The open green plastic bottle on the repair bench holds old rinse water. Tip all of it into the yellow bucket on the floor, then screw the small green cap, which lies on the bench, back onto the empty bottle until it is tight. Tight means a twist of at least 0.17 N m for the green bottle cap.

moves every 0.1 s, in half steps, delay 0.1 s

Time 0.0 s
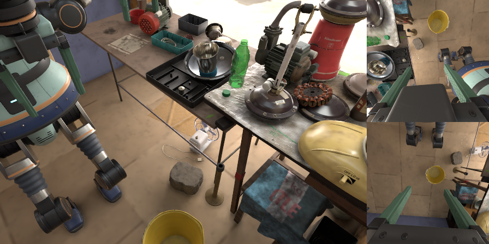C547 R440574331500600499573501569080e373526310 L472563405500600499428499431080e442519468

hold
R500502500 L500502500
R500510500e500510500 L500510500e500510500
R500522500e500522500 L500522500e500522500
R500532500e500534500 L500532500e500534500
R500540500e500540500 L500540500e500540500
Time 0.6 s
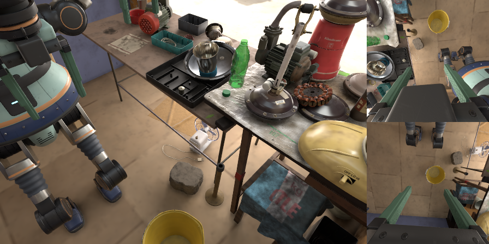C547 R440577331500600499573501569080e373530310 L472567405500600499428500431080e442523468

R500548500e501544498 L500548500e501544503
R500550500e499544497 L500550500e501544503
R500546500e499542497 L500546500e501544503
R500542500e500542500 L500542500e500542500
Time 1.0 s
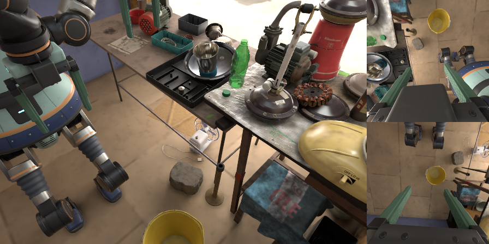C547 R440588331500600499573501568080e373540310 L472577405500600499428499431080e442533468

R500542500e500542500 L500540500e500540500
R500542500e500542500 L500542500e500540500
R500538500e500540500 L500540500e500540500
R500540500e500540500 L500540500e500540500
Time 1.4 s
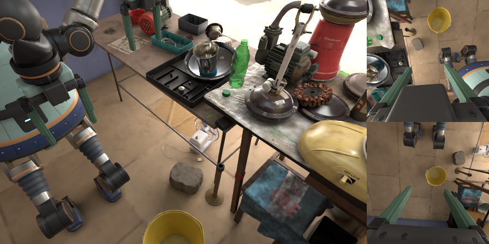C547 R440597331500600499573501569080e373549309 L472586405500600499427500431080e442542468

R500538500e500538500 L500538500e500538500
R500538500e500538500 L500538500e500538500
R500540500e500540500 L500538500e500540500
R500542500e500540500 L500540500e500542500
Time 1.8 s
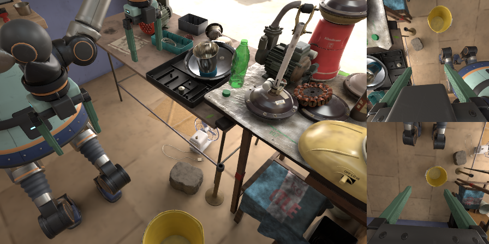C547 R440606331500600499573501569080e373557309 L472595405500600499428500431080e442551468

R500540500e500540500 L500542500e500542500
R500538500e500540500 L500540500e500540500
R500538500e500540500 L500538500e498540499
R500540500e500540500 L500538500e498540499
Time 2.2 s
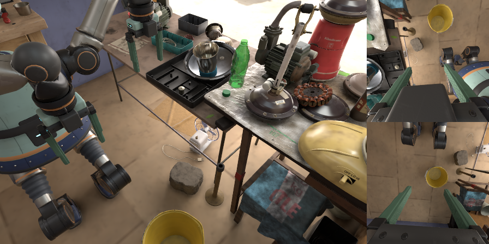C547 R440615331500600499573501569080e373566309 L472604405500600499428499431080e442560468

R500542500e500540500 L500542500e500540500
R500540500e500540500 L500540500e500540500
R500538500e500540500 L500538500e500540500
R500532500e499538502 L500532500e499538497
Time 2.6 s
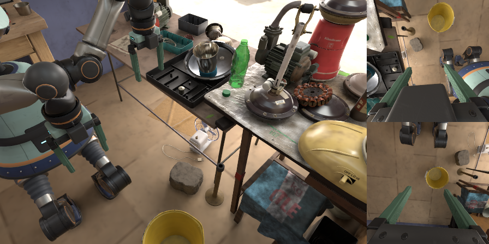C547 R440623331500600499573501568080e373575310 L472613405500600499428499431080e442568468

R500526500e501534504 L500526500e497534497
R500514500e501522504 L500516500e497520497
Le498506499
L500500500
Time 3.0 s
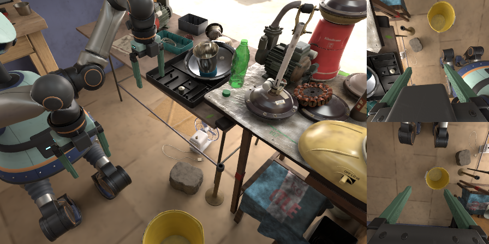C547 R440628331500600499573501568080e373580310 L472617405500600499428499431080e441573468

hold
hold
R500502500
R502504501504502499500 L508500507498498499500
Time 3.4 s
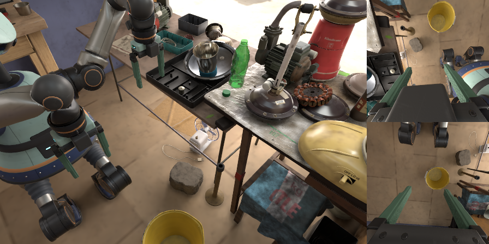C547 R440628331500600499573501569080e373580310 L472617405500600499428500431080e441573468

R508508502515510500500 L531500522497494497500
R514510502525518500500 L552498540496490492500
R518514502534524500500 L571496554493486489500
R520516504540528500500 L583494562491482489500
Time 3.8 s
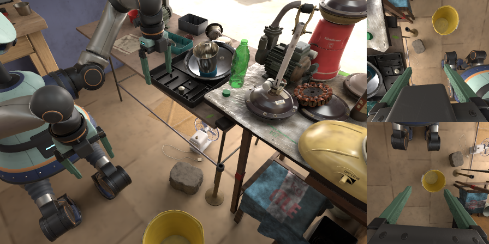C547 R442629332501599513579492561080e373583308 L481617411504600497431500427080e442576471

R523518505544530500500 L589494569492480487500
R524516504544530500500 L591494569492480487500e505524518
R525514502544530500500 L593494570492480485500
R527514502544530500500 L588496566493478483500
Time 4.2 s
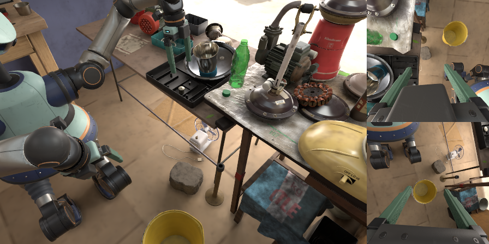C547 R447633333507590543590476536080e373591299 L500615425513599490443500418080e444583476

R527514502544530500500 L578498557492474480500
R527514502544530500500 L568498545491470476500
R527512500546530500500 L557500533492464472500
R528512498544530500500 L545502525493462470500e472508521
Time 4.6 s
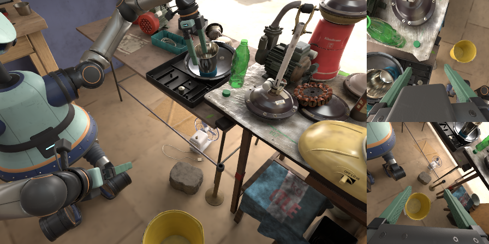C547 R454636334522568570595468501080e370605289 L518615437533594489464501407080e444589481

R528512497544532500500e474550469 L539504521491460468500e466504521
R528512497544530500500 L536504520494458467500
R528512497544530500500 L536504520496458465500
R529510495544530500500 L536502520500460466500
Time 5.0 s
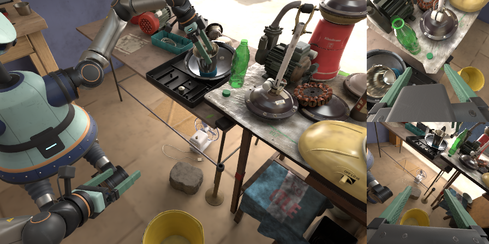C547 R460638333540542582591474469080e364617283 L526616442557582498495502400080e437589484

R530510493546532500500 L533502521502460467500
R528512492544532500500 L529504520501464471500
R526512491540530498500 L524500518502470475500
R524510491538526500500 L517500512502478482500
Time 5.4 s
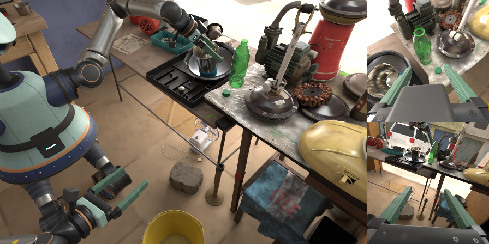C547 R466640332559514579581489442080e359632280 L533617446572568517522501402080e436585482

R521510492534522500500 L507500504501488490500
R514506494523516499500
R507502498511508499500
hold
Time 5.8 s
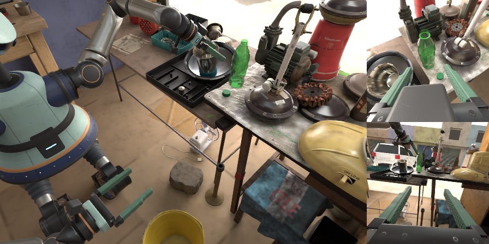C547 R470642330569501573573500431080e357641280 L534617446574564521527500404080e436584481

hold
R500500500500500500500
L508502502501500498500
L521508507502500494500
L534514511503500490500
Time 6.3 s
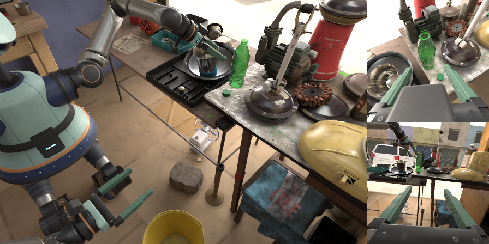C547 R470641330569500573573500431080e357641280 L536617447575563521527500404080e437585482

L547518517504500489500
L555520518502500486500
L557524518502500486500
L557526518504500489500
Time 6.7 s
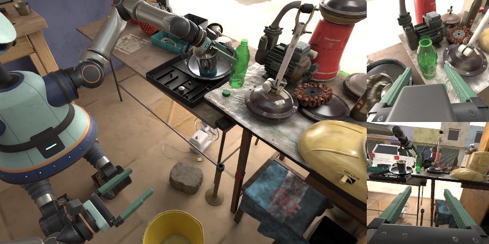C547 R470642330569501573573500431080e357641280 L545621450580556522527500404080e440587482

L555526518502500492500
L550526514
L541522511501500498500
L532520510501500498471
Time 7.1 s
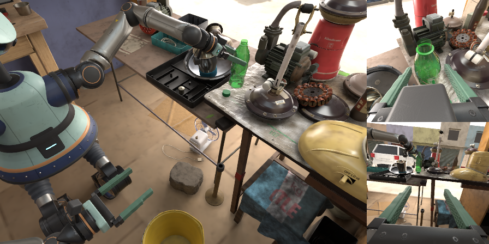C547 R470641330569501573573500431080e357640280 L558628454582552523527500404080e449594480

L523514507
L515510505e510502495
hold
hold
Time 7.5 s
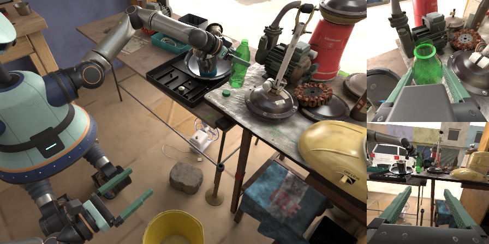C547 R470641330569500573573500431080e357640280 L561630455582552523527500404063e451595479

hold
hold
hold
hold
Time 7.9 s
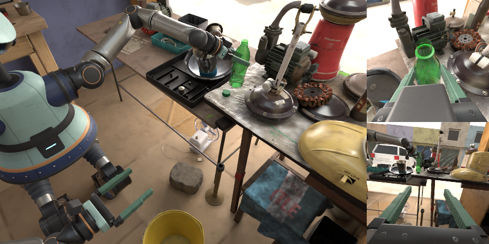C547 R470641330569500573573500431080e357640280 L561630455583551523527500404057e451595479

L501484498
L498468493500502500505
L488456477500506500500
L475458460500510500500
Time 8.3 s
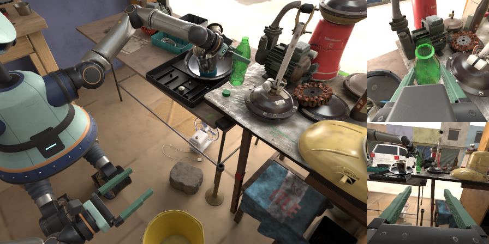C547 R470642330569501573573500431080e357640280 L560624453583552522525500403057e450593479

L461470439500516500500
L449482423500522500500
L443490410501526498500e477486505
L440496405500528500500
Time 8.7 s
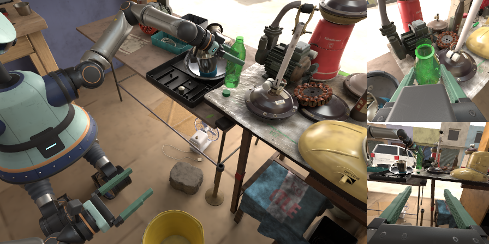C547 R470642330569501573573500431080e357640280 L550620437585551509510500401057e446590480

L438498400500528500500
L438498400500528500500
L437500402500528500500
L437500402500528500500e506496494
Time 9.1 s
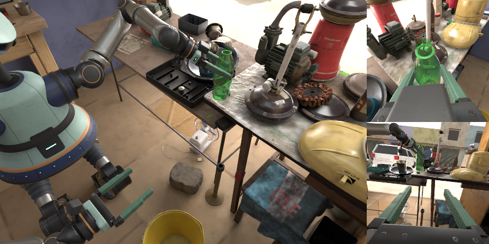C547 R470641330569500573573500431080e357640280 L536619415585551491489500401057e445590481

L438506400500528500500e513494487
L436510400500528500500
L437516402499528502500
L439520403500528500500
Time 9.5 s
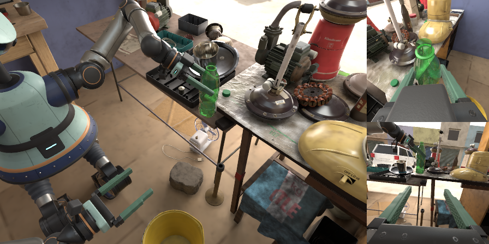C547 R470642330569501573573500431080e357641280 L523621396582551476472500404057e447589479

L439522403500528500500e529488467
L437524402500528500500e527478460
L435524401500528500500e526472452
L437524402500528500500e524468445
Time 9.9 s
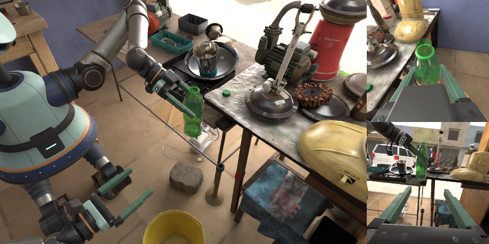C547 R470642330569501573573500431080e357640280 L507626373575552458451500413057e455585468

L436524404500528500500e520464437
L436524404500528500500
L438524405500528500500
L441522410500526500500
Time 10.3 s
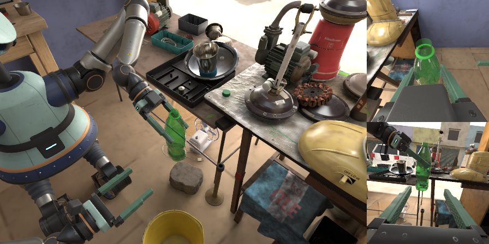C547 R470641330569501573573500431080e357641280 L493632352565552444434501425057e459577453

L449518425500522500500e526496439
L460514441500518500500e527508456
L479508466e516504478
L493500489498504499500e502500492
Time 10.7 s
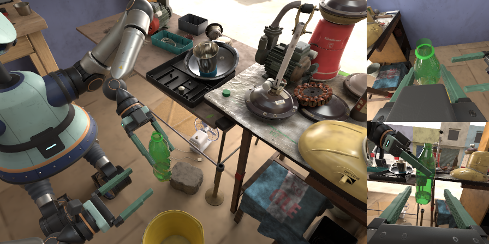C547 R470642330569501573573500431080e357641280 L484635340557552436425501433057e464576442

Le499500504
hold
hold
hold
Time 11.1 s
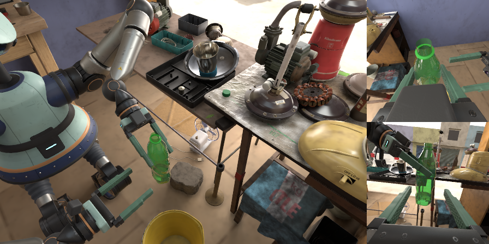C547 R470642330569501573573500431080e357641280 L484635340557551436425500434057e464576443

hold
L502498501
hold
hold
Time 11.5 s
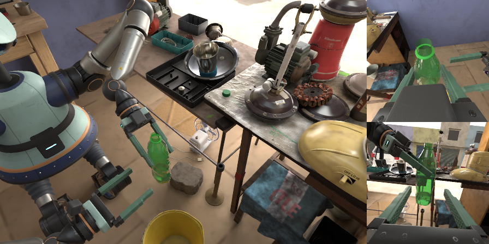C547 R470642330569501573573500431080e357641280 L484635340557551436425500434057e464576443

L500500500
hold
R504500508
R510500522
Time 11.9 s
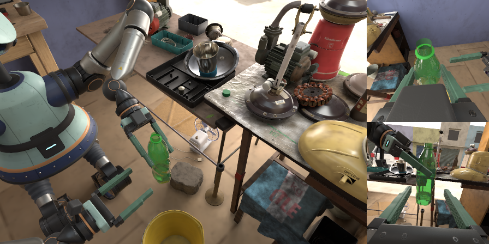C547 R470641331569500573573500431080e357641280 L484635340557551436425500434057e464576443

R518500535501500498500
R526498544
R532498546500502500500
R536500545
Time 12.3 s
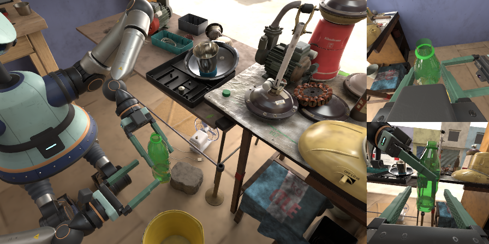C547 R475641340569500573573500431080e363641284 L484635340557551436425500434057e464576443

R534500538e537494522
R529500533e533494521
R524500524500500500478e526498519
R519502519e520498515
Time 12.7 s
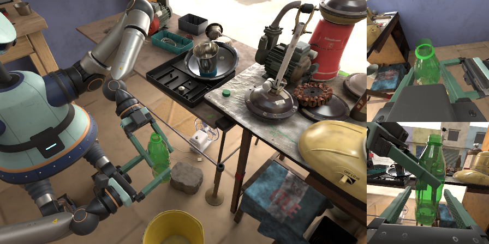C547 R482641347569500572572500431080e370641288 L484635340557551436425500434057e464576443

R511500512
hold
hold
L499498497499500502505
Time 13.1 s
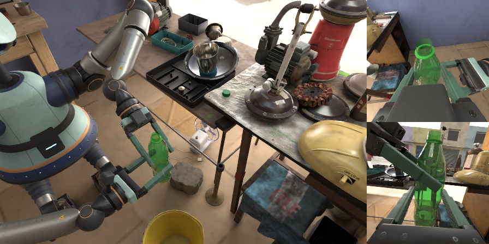C547 R483641348569500572572500431064e372640289 L485635340557552436425501434058e464576443

hold
R499500504500500500494
hold
hold
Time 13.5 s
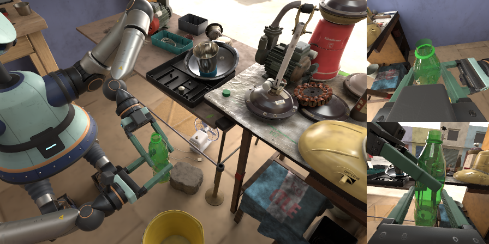C547 R483641348569500572572501431062e372640289 L485635340557552436425500434059e463576443

hold
hold
L499500497498500499521
hold
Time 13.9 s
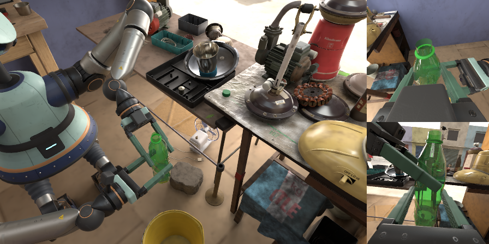C547 R483641348569500572572500431062e372640289 L485635340557552436425500434059e463576443

hold
hold
R500498500
R500498500501500498495
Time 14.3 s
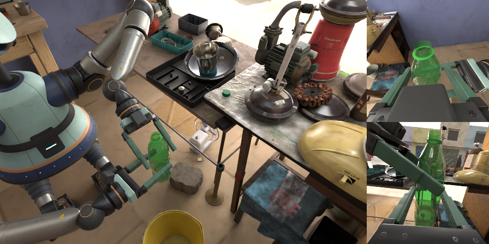C547 R483641349569500572572500431060e372640289 L484635340557551436425500434080e464576443

R500502500501500498504
R500526500500500500500
R500554500500500500504
R498578499
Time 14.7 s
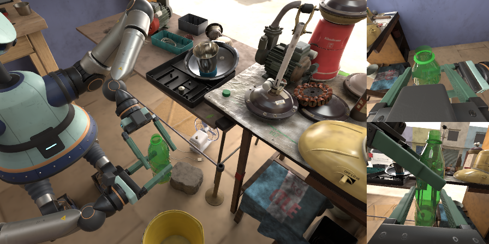C547 R483647349569500572572500431058e372645291 L484635340557551436425500434080e464576443

R498592499501500503500
R494598504504502506500
R492594506509506511500
R487584506517510520500
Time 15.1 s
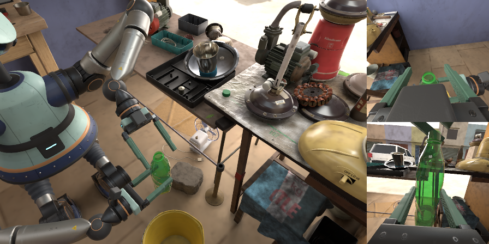C547 R483667349571500571571506429058e370657295 L484635340557551436425500434080e464576443

R482576509524512529500
R479568512529516534500
R476566515532518538500
R476562515534518538500
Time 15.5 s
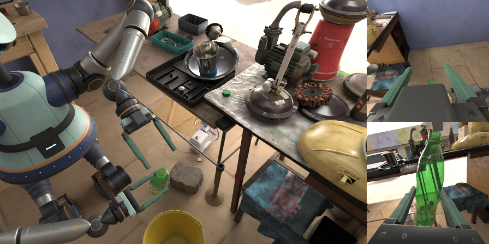C547 R478683352578504562557537427058e364665296 L484635340557551436425500434080e464576443

R480558517535518536500
R484552518535518534500
R487546521538518533500
R490540524538518531500
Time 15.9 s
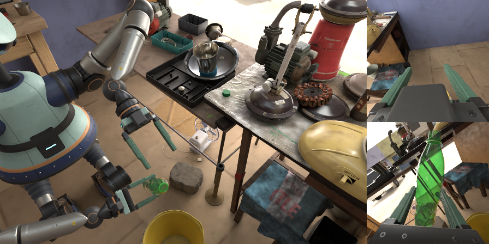C547 R475695355584510553533568435058e359672299 L484635340557551436425500434080e464576443

R492538525538518531500
R495540523541516530500
R495542522541514528500
R496546518540512527500
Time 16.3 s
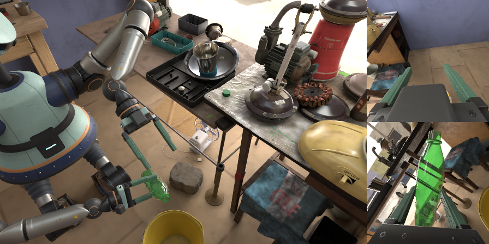C547 R473703361587514547508590457058e356679305 L484635340557551436425500434080e464576443

R500546515539510523500
R500544513541510522500
R503540511539508521500
R504532506536506520500
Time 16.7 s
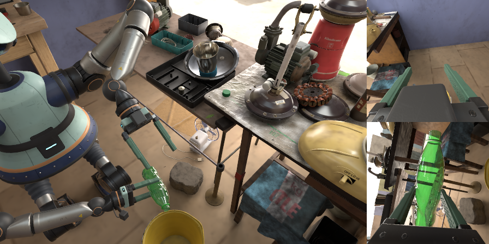C547 R474713363588515545490599487058e357683311 L484635340557551436425500434080e464576443

R506526502534506517500
R507518498532508517500
R507514498532506517500
R508510496531506516500e516486495
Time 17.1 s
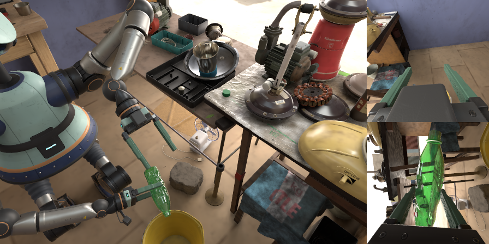C547 R475717364588515545478597510058e359683313 L484635340557551436425500434080e464576443

R509506492531506516500e519484493
R512502489531506516500e516486495
R513500487531506516500
R513500487531506516500
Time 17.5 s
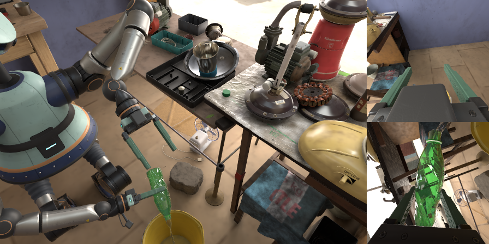C547 R477719362588516545467588533058e362680313 L484635340557551436425500434080e464576443

R513500487529504515500
R511498487524504512500
R507498490518504508500
R503500497511502506500
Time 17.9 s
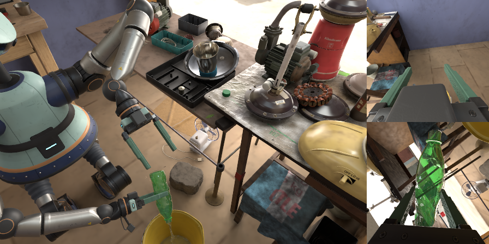C547 R480719359588516545460575553058e366677311 L484635340557551436425500434080e464576443

R503500499
hold
hold
hold
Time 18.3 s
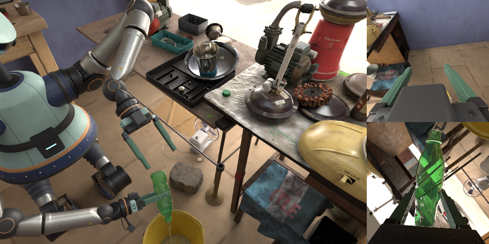C547 R480719359588516545459574554057e367676311 L484635340557551436425500434080e464576443

hold
hold
hold
hold
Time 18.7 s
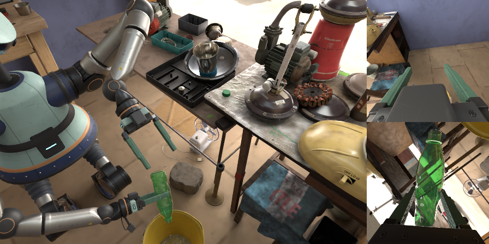C547 R480719359588516545459574554057e367676311 L484635340557551436425500434080e464576443

hold
hold
hold
hold
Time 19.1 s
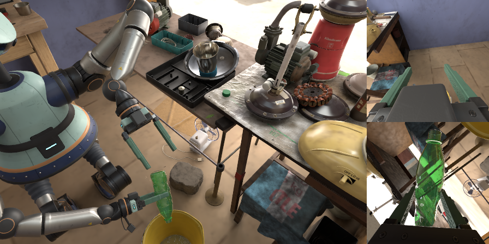C547 R480719359588516545459574554057e367676311 L484635340557551436425500434080e464576443

hold
hold
hold
hold
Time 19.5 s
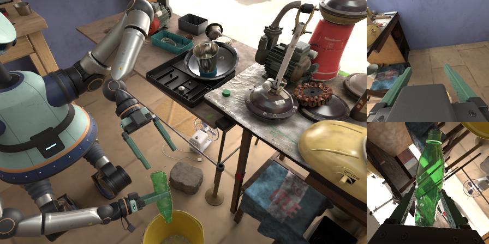C547 R480719359588516545459574554057e367676311 L484635340557551436425500434080e464576443

hold
hold
hold
hold
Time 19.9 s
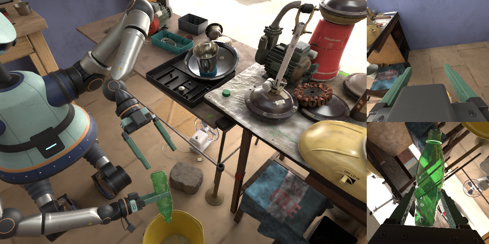C547 R480719359588516545459574554057e367676311 L484635340557551436425500434080e464576443

hold
hold
hold
hold
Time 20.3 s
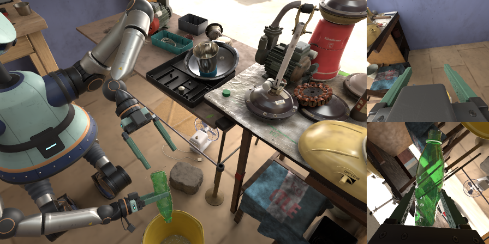C547 R480719359588516545459574554057e367676311 L484635340557551436425500434080e464576443

hold
hold
hold
hold
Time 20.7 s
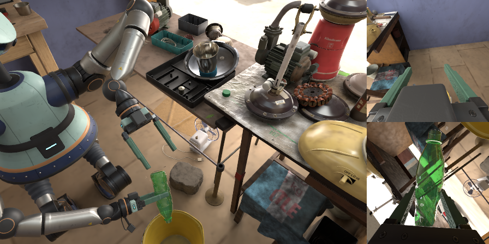C547 R480719359588516545459574554057e367676311 L484635340557551436425500434080e464576443

hold
hold
hold
hold
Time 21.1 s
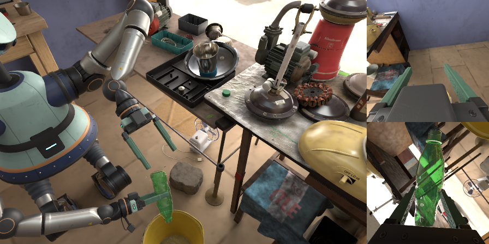C547 R480719359588516545459574554057e367676311 L484635340557551436425500434080e464576443

hold
hold
hold
hold
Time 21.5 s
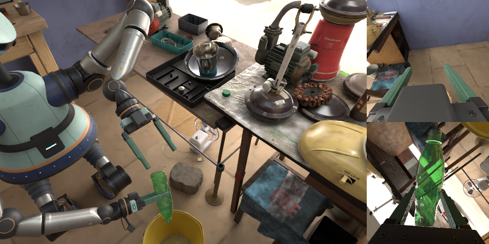C547 R480719359588516545459574554057e367676311 L484635340557551436425500434080e464576443

hold
hold
hold
hold
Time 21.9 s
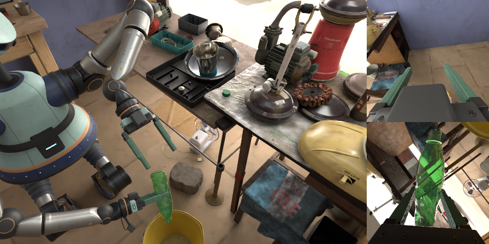C547 R480719359588516545459574554057e367676311 L484635340557551436425500434080e464576443

hold
hold
R505498491508502502504 L509502518504488506493e504506506
R511496480515502507500 L522502536508476513500e505510512
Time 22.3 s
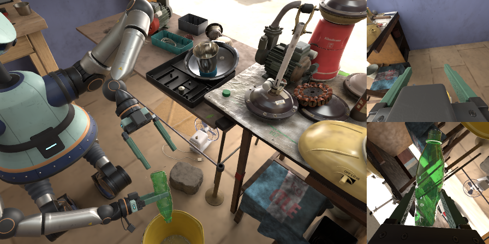C547 R480719359588516545459573554057e367676311 L485635340557552437426500433080e464576443

R515494473522504511500 L532502552509468518500
R518494470525504512500 L537502562510462520493
R519494466527504513500 L540504572514456521500
R522494463529504514500 L539504574515454524493
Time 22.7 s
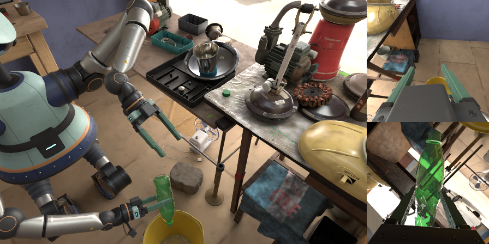C547 R484718352588516546454557568057e372671310 L493636354563566460449497414066e462576446

R522492463529506515500 L538502573513454525500
R520492462529506515500 L536504570509456524500
R520494462529506514500 L534502570507456525497
R520494462527504513500 L534502572504454527500
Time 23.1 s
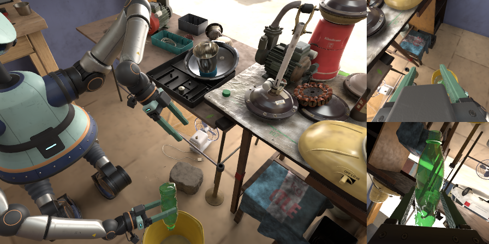C547 R489716343588515545452535581057e377666311 L501636370558581487482497402056e461576448

R518494470522504511500 L533502567502454526500
R514496477518504510500 L533502567500454525500
R508500488 L533502567498454527500
L533500567496454526500
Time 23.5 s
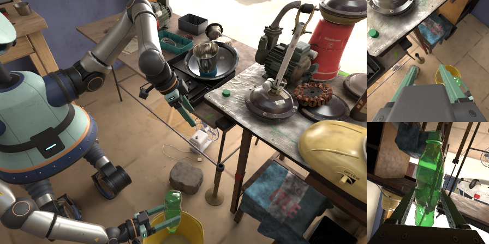C547 R492715338588515545452521585057e381665315 L509637385541591504517497401056e463579450

L532500565494456525500
L532500563492456525500
L532500563489454522500
L531500560487454521500
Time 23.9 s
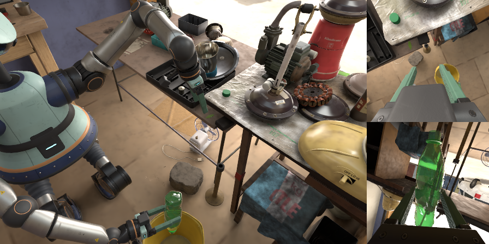C547 R492716338588515545452521585057e381665315 L515637397523597509545498411056e464582452

L533500561485456520500
L535502560483456520500
L535504560483456520500
L537510560482458517500
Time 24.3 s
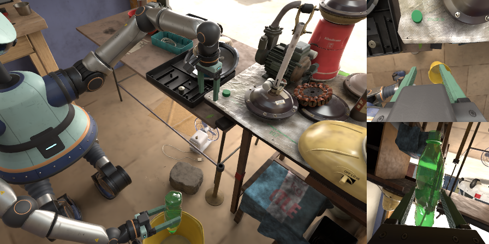C547 R492716338588515545452521585057e381665315 L523637412503600500576498435056e467588456

L542516564481458513500
L544520565480460510500
L544524565480462510500
L541524562480464508500
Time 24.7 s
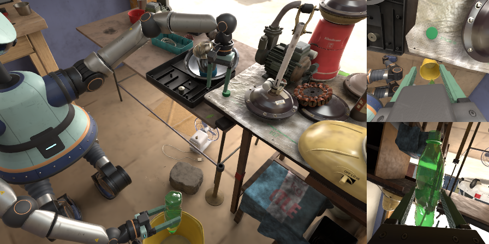C547 R492716338588515545452521585057e381665315 L532641425496599487591498459056e469594458

L536520551486468506500
L529516541488476505500
L518508523493486502500
hold
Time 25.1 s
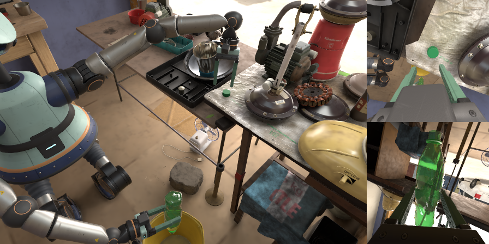C547 R492716338588515545452521585057e381665315 L539645436495596474598500480056e472600458

hold
hold
L509514505
L517526507
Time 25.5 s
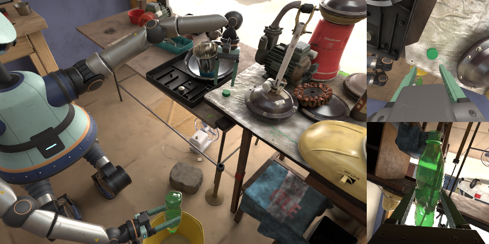C547 R492716338588515545452521585057e381665315 L540646436495597474598500480056e472600457

L518534508
L517536507
L515536507
L509532505500500500460
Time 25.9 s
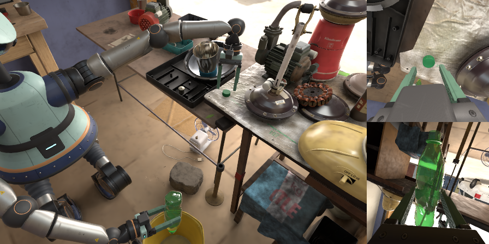C547 R492716338588515545452521585057e381665315 L543654438495597475598500480056e475603454

L504524501500500500460
L502518501500500500460
L500510500500500500460
L500504500500500500464
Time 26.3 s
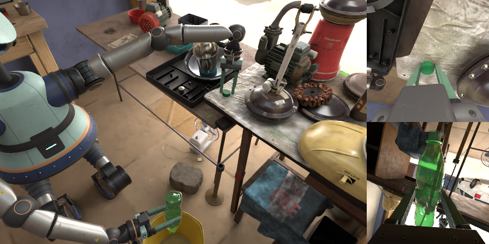C547 R492716338588515545452521585057e381665315 L544658438495597475598500480033e476605454

hold
hold
hold
hold
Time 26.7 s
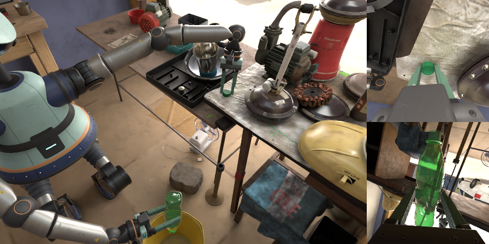C547 R492716338588515545452521585057e381665315 L544658438495597475598500480032e476605454

R492496512487498494500 L497490501
R484490524475494488500 L494480500
R479482533462492480500 L488468498
R474480542455490475500 L486466498
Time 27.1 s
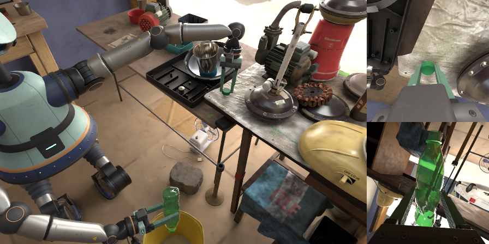C547 R489714343588516546452539578057e377665309 L543654438495597475598500480032e474603456

R470480547452488474500 L480466491500498500500
R471480545450488473500 L472468483
R473478546446488472500 L463470471500496500500
R473478544448488471500 L457476463499494502500
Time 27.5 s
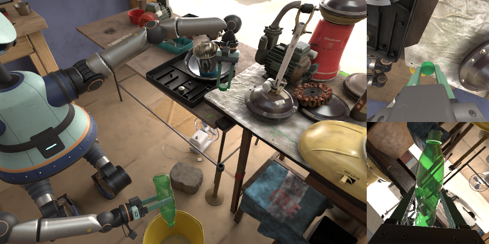C547 R482709353587516547458574552057e368670304 L537647434496597475598499482032e470601462

R475480540450486471500 L453480458499494502500e476500534
R476480536450486471500 L450482454499494502500
R478478537448486471500 L448482454500494500500
R480480536448486471500 L450484454500492500500
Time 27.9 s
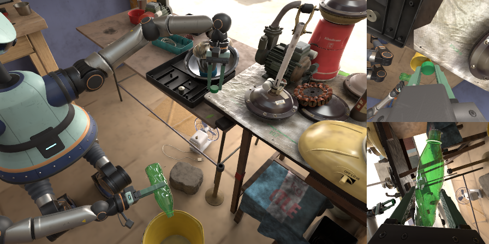C547 R477704361585516550474595515057e363674304 L526643424497597474599500486032e466602469

R482478536451486470500 L450482452499492502500
R486476531453486468500 L450482452499494502500
R491474529454486466500 L450486452499494502500
R495472528455484464500 L450488452500494500500
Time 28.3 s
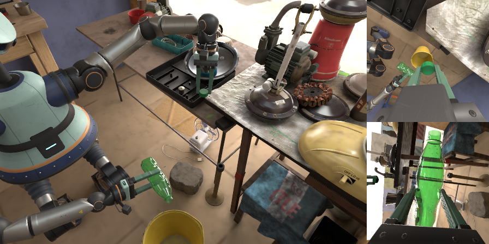C547 R474698368584514553498597477057e361675304 L515639413498597474600500492032e463602472

R500472527455484463500 L452490453500494500500
R502470526455486463500 L452490453499494502500
R505468523457486463500 L452490453499494502500
R508466520458486461500 L453490456500494500500
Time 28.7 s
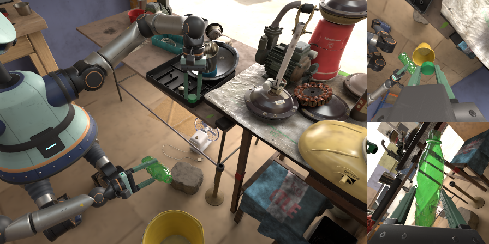C547 R474692374581509558528581448057e364674305 L504637403499597475600500496032e462599472

R515466518456486461500 L451492455498494499500
R520464515458488459500 L452492453497494501500
R526462510460490460500e527484509 L456492454499494502500
R530462505461490458500e530482510 L457492457500494500500
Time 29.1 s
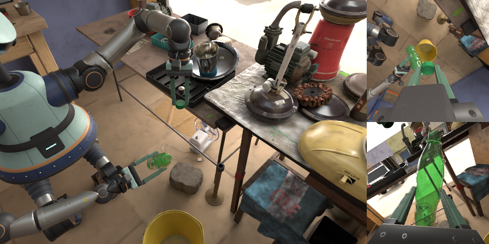C547 R478685377578505563552552432057e367672306 L495635394500597474600500501032e461595470

R532462506461490458500e529482514 L463492465
R530462505462492461500e528484517 L469494473498496499500
R526468504469494467500e522486516 L484498484
R520476502474494475500e519490512
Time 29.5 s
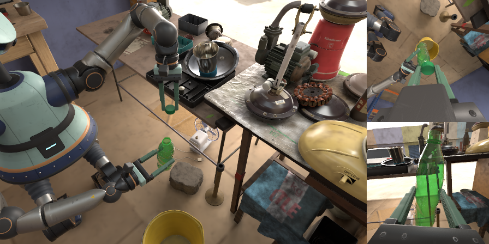C547 R485676378574500567567509426057e375667309 L487633387502597474600500504032e459588467

R512488502485496487500e510494507
Re503498503
hold
L500500500
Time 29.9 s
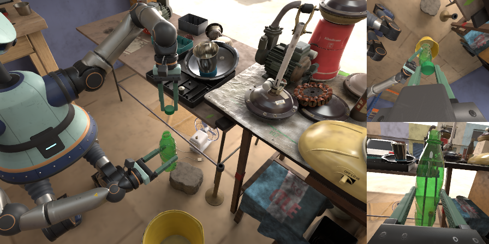C547 R486675378573500569569500427057e376666310 L487633387501597474600500504032e459588467

L499500497
L496508486
L494518473
L493524462
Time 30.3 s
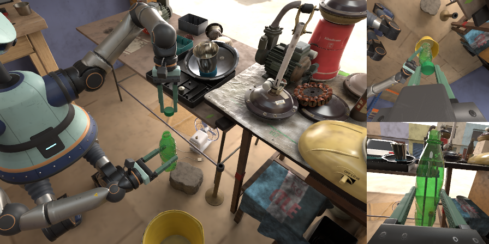C547 R486675378573500569569501427057e376666310 L487635384501597474600500504032e460587465

L493528458
L492530460
L493528464
L495524475
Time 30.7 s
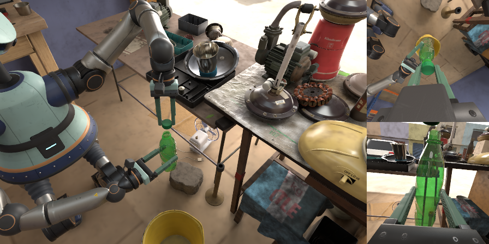C547 R486675378573500569569501427057e376666310 L485641376501597474600500504032e461584460

L497524484
L498522493
L500520500
L502516501
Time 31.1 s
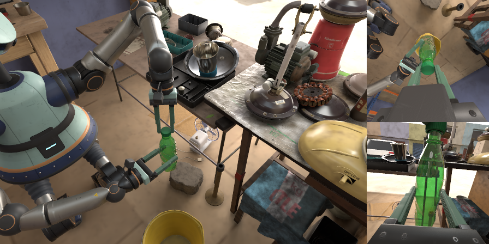C547 R486675378573500569569501427057e376666310 L485646373501597474600500504032e463583457

L500514500500504500500
L500508500500520500500
L500502500500540500500
L500502500502564501500
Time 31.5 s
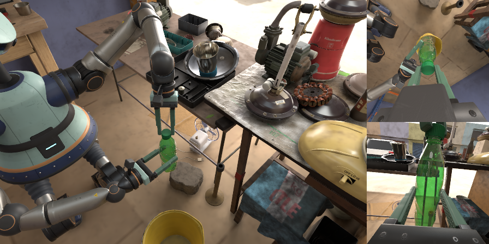C547 R486675378573501568568500427057e376666310 L485648373497597474599500489032e465585457

L498502499502584501500
L497504501500598500500
L497502501500608500500
L499502502500610500500
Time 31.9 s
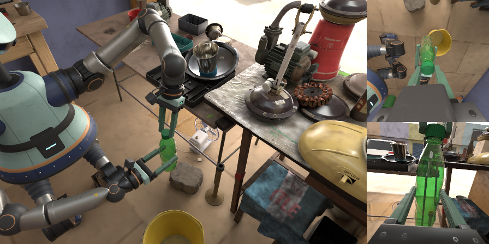C547 R486675378573500568568500427057e376667310 L484648374484597480576500435032e468588453

L500502500500610500500
L500504500500610500500
L500504500500612500500
L499502502500612500500
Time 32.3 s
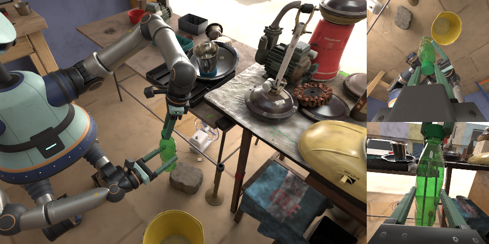C547 R486675378573500568568500427057e376667310 L484648374474597502494500400032e473588439

L500502500500610500500
R500498500 L500502500500610500500
L502504501498610499500e507506473
L502504501498610499500
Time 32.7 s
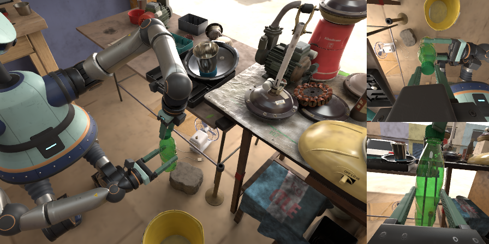C547 R486675378573500569569500427057e376667310 L484648374482596519430500429032e474587431

L502502501500608500500
L502502501500610500500
L502504501500612500500
L502504501500610500500e505510518
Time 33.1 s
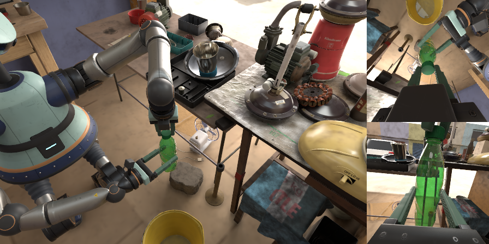C547 R486675378573500569569500427057e376667310 L485648374503597526401500513032e474588429

L503502499500608500500
L503504499500602500500
L501502498498596499500
L500502500498582499500
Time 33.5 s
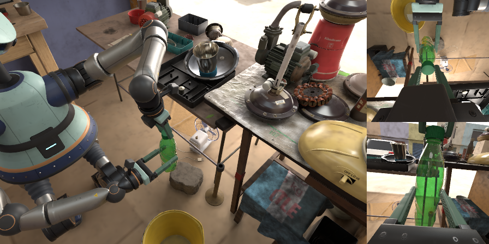C547 R486675378573500569569500427057e376667310 L485648374520597516438500578032e475590435

L501502498500570500500e504520533
L501504498500556500500
L501504498498546499500
L500502500498538499500
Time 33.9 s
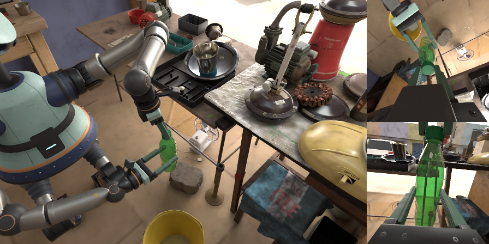C547 R486675378573500568568500427057e376667310 L485648374525597507476500597032e476593441

L501502498498528499500
L501502498500516500500
hold
L500504500498504499500
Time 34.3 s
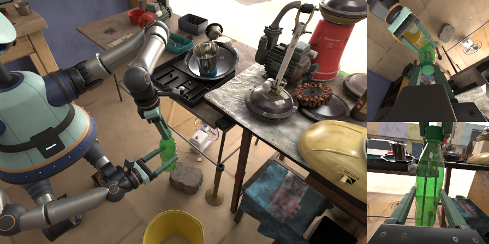C547 R486675378573500568568500427057e376667310 L485648374526597504487499599032e476594442

hold
hold
L501502498
hold
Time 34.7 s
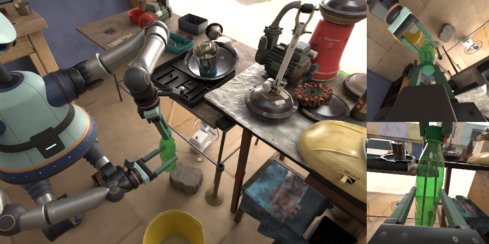C547 R486675378573501568568500427057e376667310 L485648374526597503488500599032e476594442

R499498502503498499523
hold
R499498502500498500500
hold
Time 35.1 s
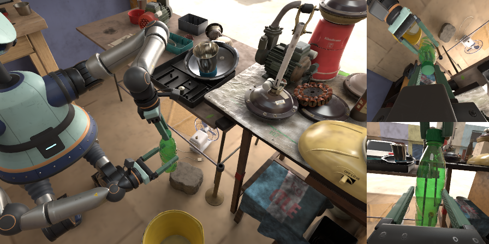C547 R486674379573500568568500427075e376667311 L485649374526597503489500599032e476594443

hold
hold
L508492509
L522482522
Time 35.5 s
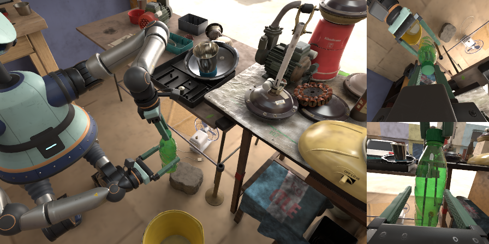C547 R486674378573500569569500427080e376667311 L486648374526596503489500599032e476595443

L537468535
L546454546
L552442554500500500500e492516537
L554430559e489506534
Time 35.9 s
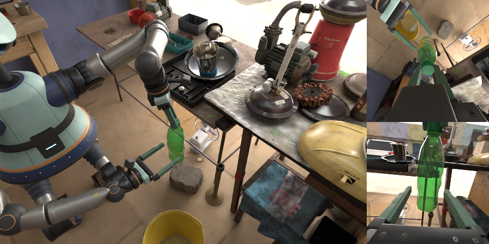C547 R486675378573500569569500427080e376667311 L495639384526597502489501599032e474597451

L556420562e478480529
L554412561e467458523
L553406563e462448515
L551406563e458440506
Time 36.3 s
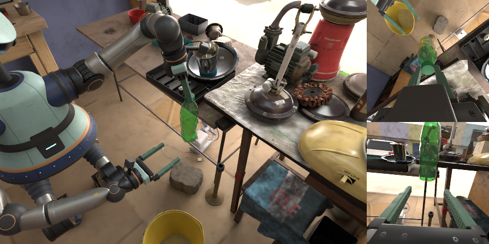C547 R486675378573500569569500427080e376667311 L507620397525597502489501599032e468590457

L551414563e459440497
L557424565500500500500e463446490
L562442568e477462486
L565460573
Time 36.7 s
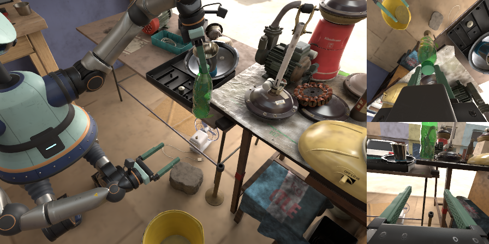C547 R486674378573500569569500427080e376667311 L520604412525597502489501599032e461579455

L570480577
R500500500 L574498578
L571508573
L567512568
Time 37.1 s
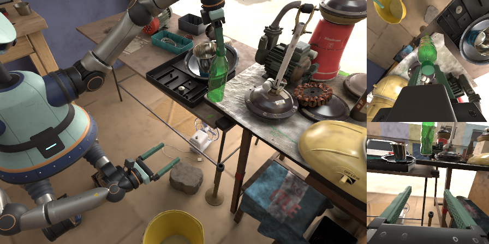C547 R486674378573500569569500427080e376667311 L535602429525597502489501599032e464580451

L554518555
L538522538
L522524522501500498500
L510524509
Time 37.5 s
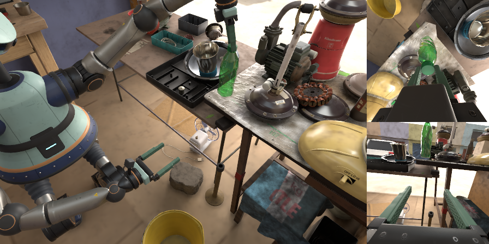C547 R486675378573500568568500427080e376667311 L543606438525597502489501599032e467583448

L503520503
L501514498
L501508498
hold
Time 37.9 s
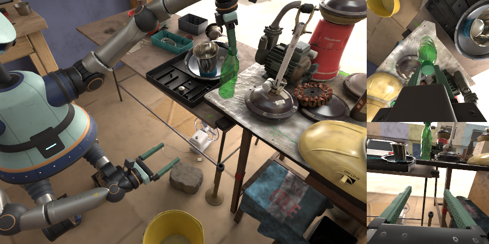C547 R486674378573500569569500427080e376667311 L544609438526597502489500599032e467584451

hold
L500502500500500500500
hold
hold
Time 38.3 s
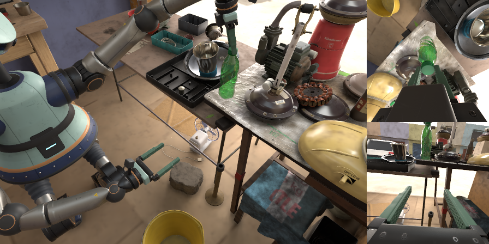C547 R486675378573500569569500427080e376667311 L544609438526596503489500599032e467584451

hold
L500500500
hold
hold
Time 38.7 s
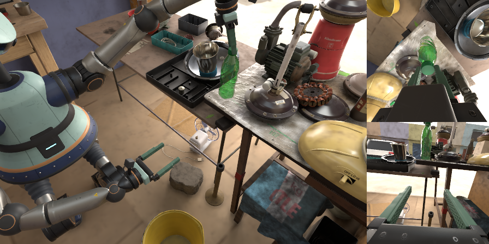C547 R486674378573500569569500427080e376667311 L544609438526597503489500599032e467584451

hold
L500500500500500500516
hold
hold
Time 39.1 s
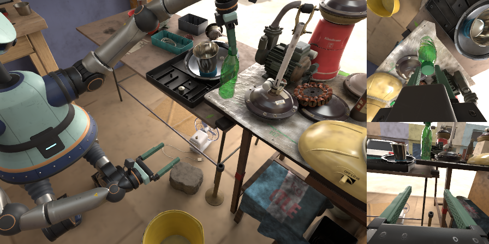C547 R486674378573500569569500427080e376667311 L544609438526597503489500599038e467584451

hold
hold
L496496499
L490490497499500502532
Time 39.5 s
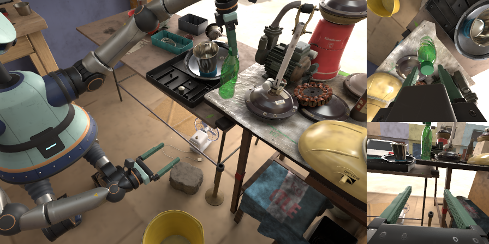C547 R486674378573500569569500427080e376667311 L543608438526597502489500599048e467584451

L479482493
L464478486500500500500
L449478482
L437482474
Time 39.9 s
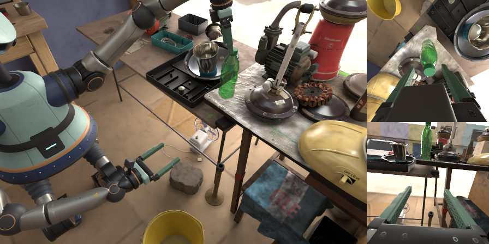C547 R486674378573500569569500427080e376667311 L536604435526597502489501599075e463583455

L431486467e467490538
L427490464e461480531
L433492468e461478523
L447494475e467480512
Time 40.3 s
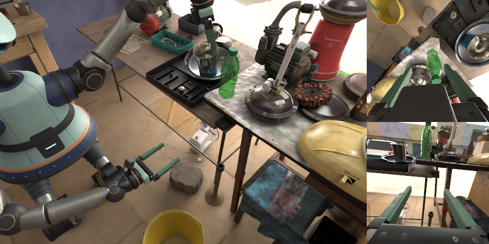C547 R486674378573500569569500427080e376667311 L521601428526596502489501599080e456580463

L466498483e477486505
hold
L498500499
hold
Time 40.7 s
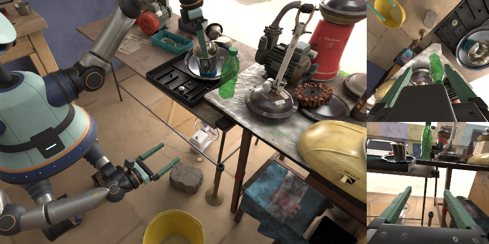C547 R486675378573500569569500427080e376667310 L517601426526597502489501599080e453578464

hold
hold
hold
hold
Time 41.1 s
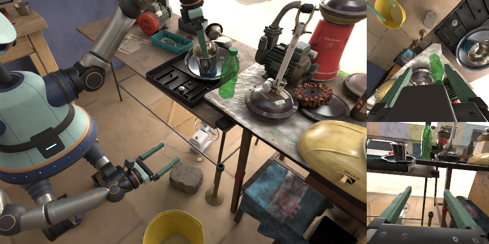C547 R486674378573500569569500427080e376667310 L517601426526597502489501599080e453578463

hold
hold
hold
hold
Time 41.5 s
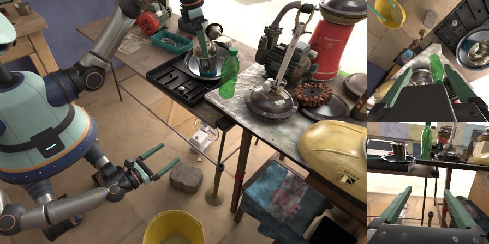C547 R486674378573500569569500427080e376667310 L517601426526597502489501599080e453578463

hold
hold
hold
hold
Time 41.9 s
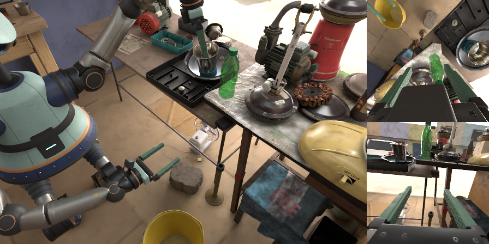C547 R486674378573500569569500427080e376667310 L517601426526597502489501599080e453578463

hold
hold
hold
hold
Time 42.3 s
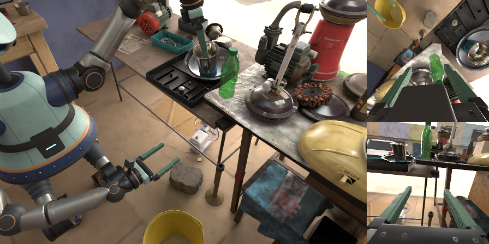C547 R486674378573500569569500427080e376667310 L517601426526597502489501599080e453578463

done
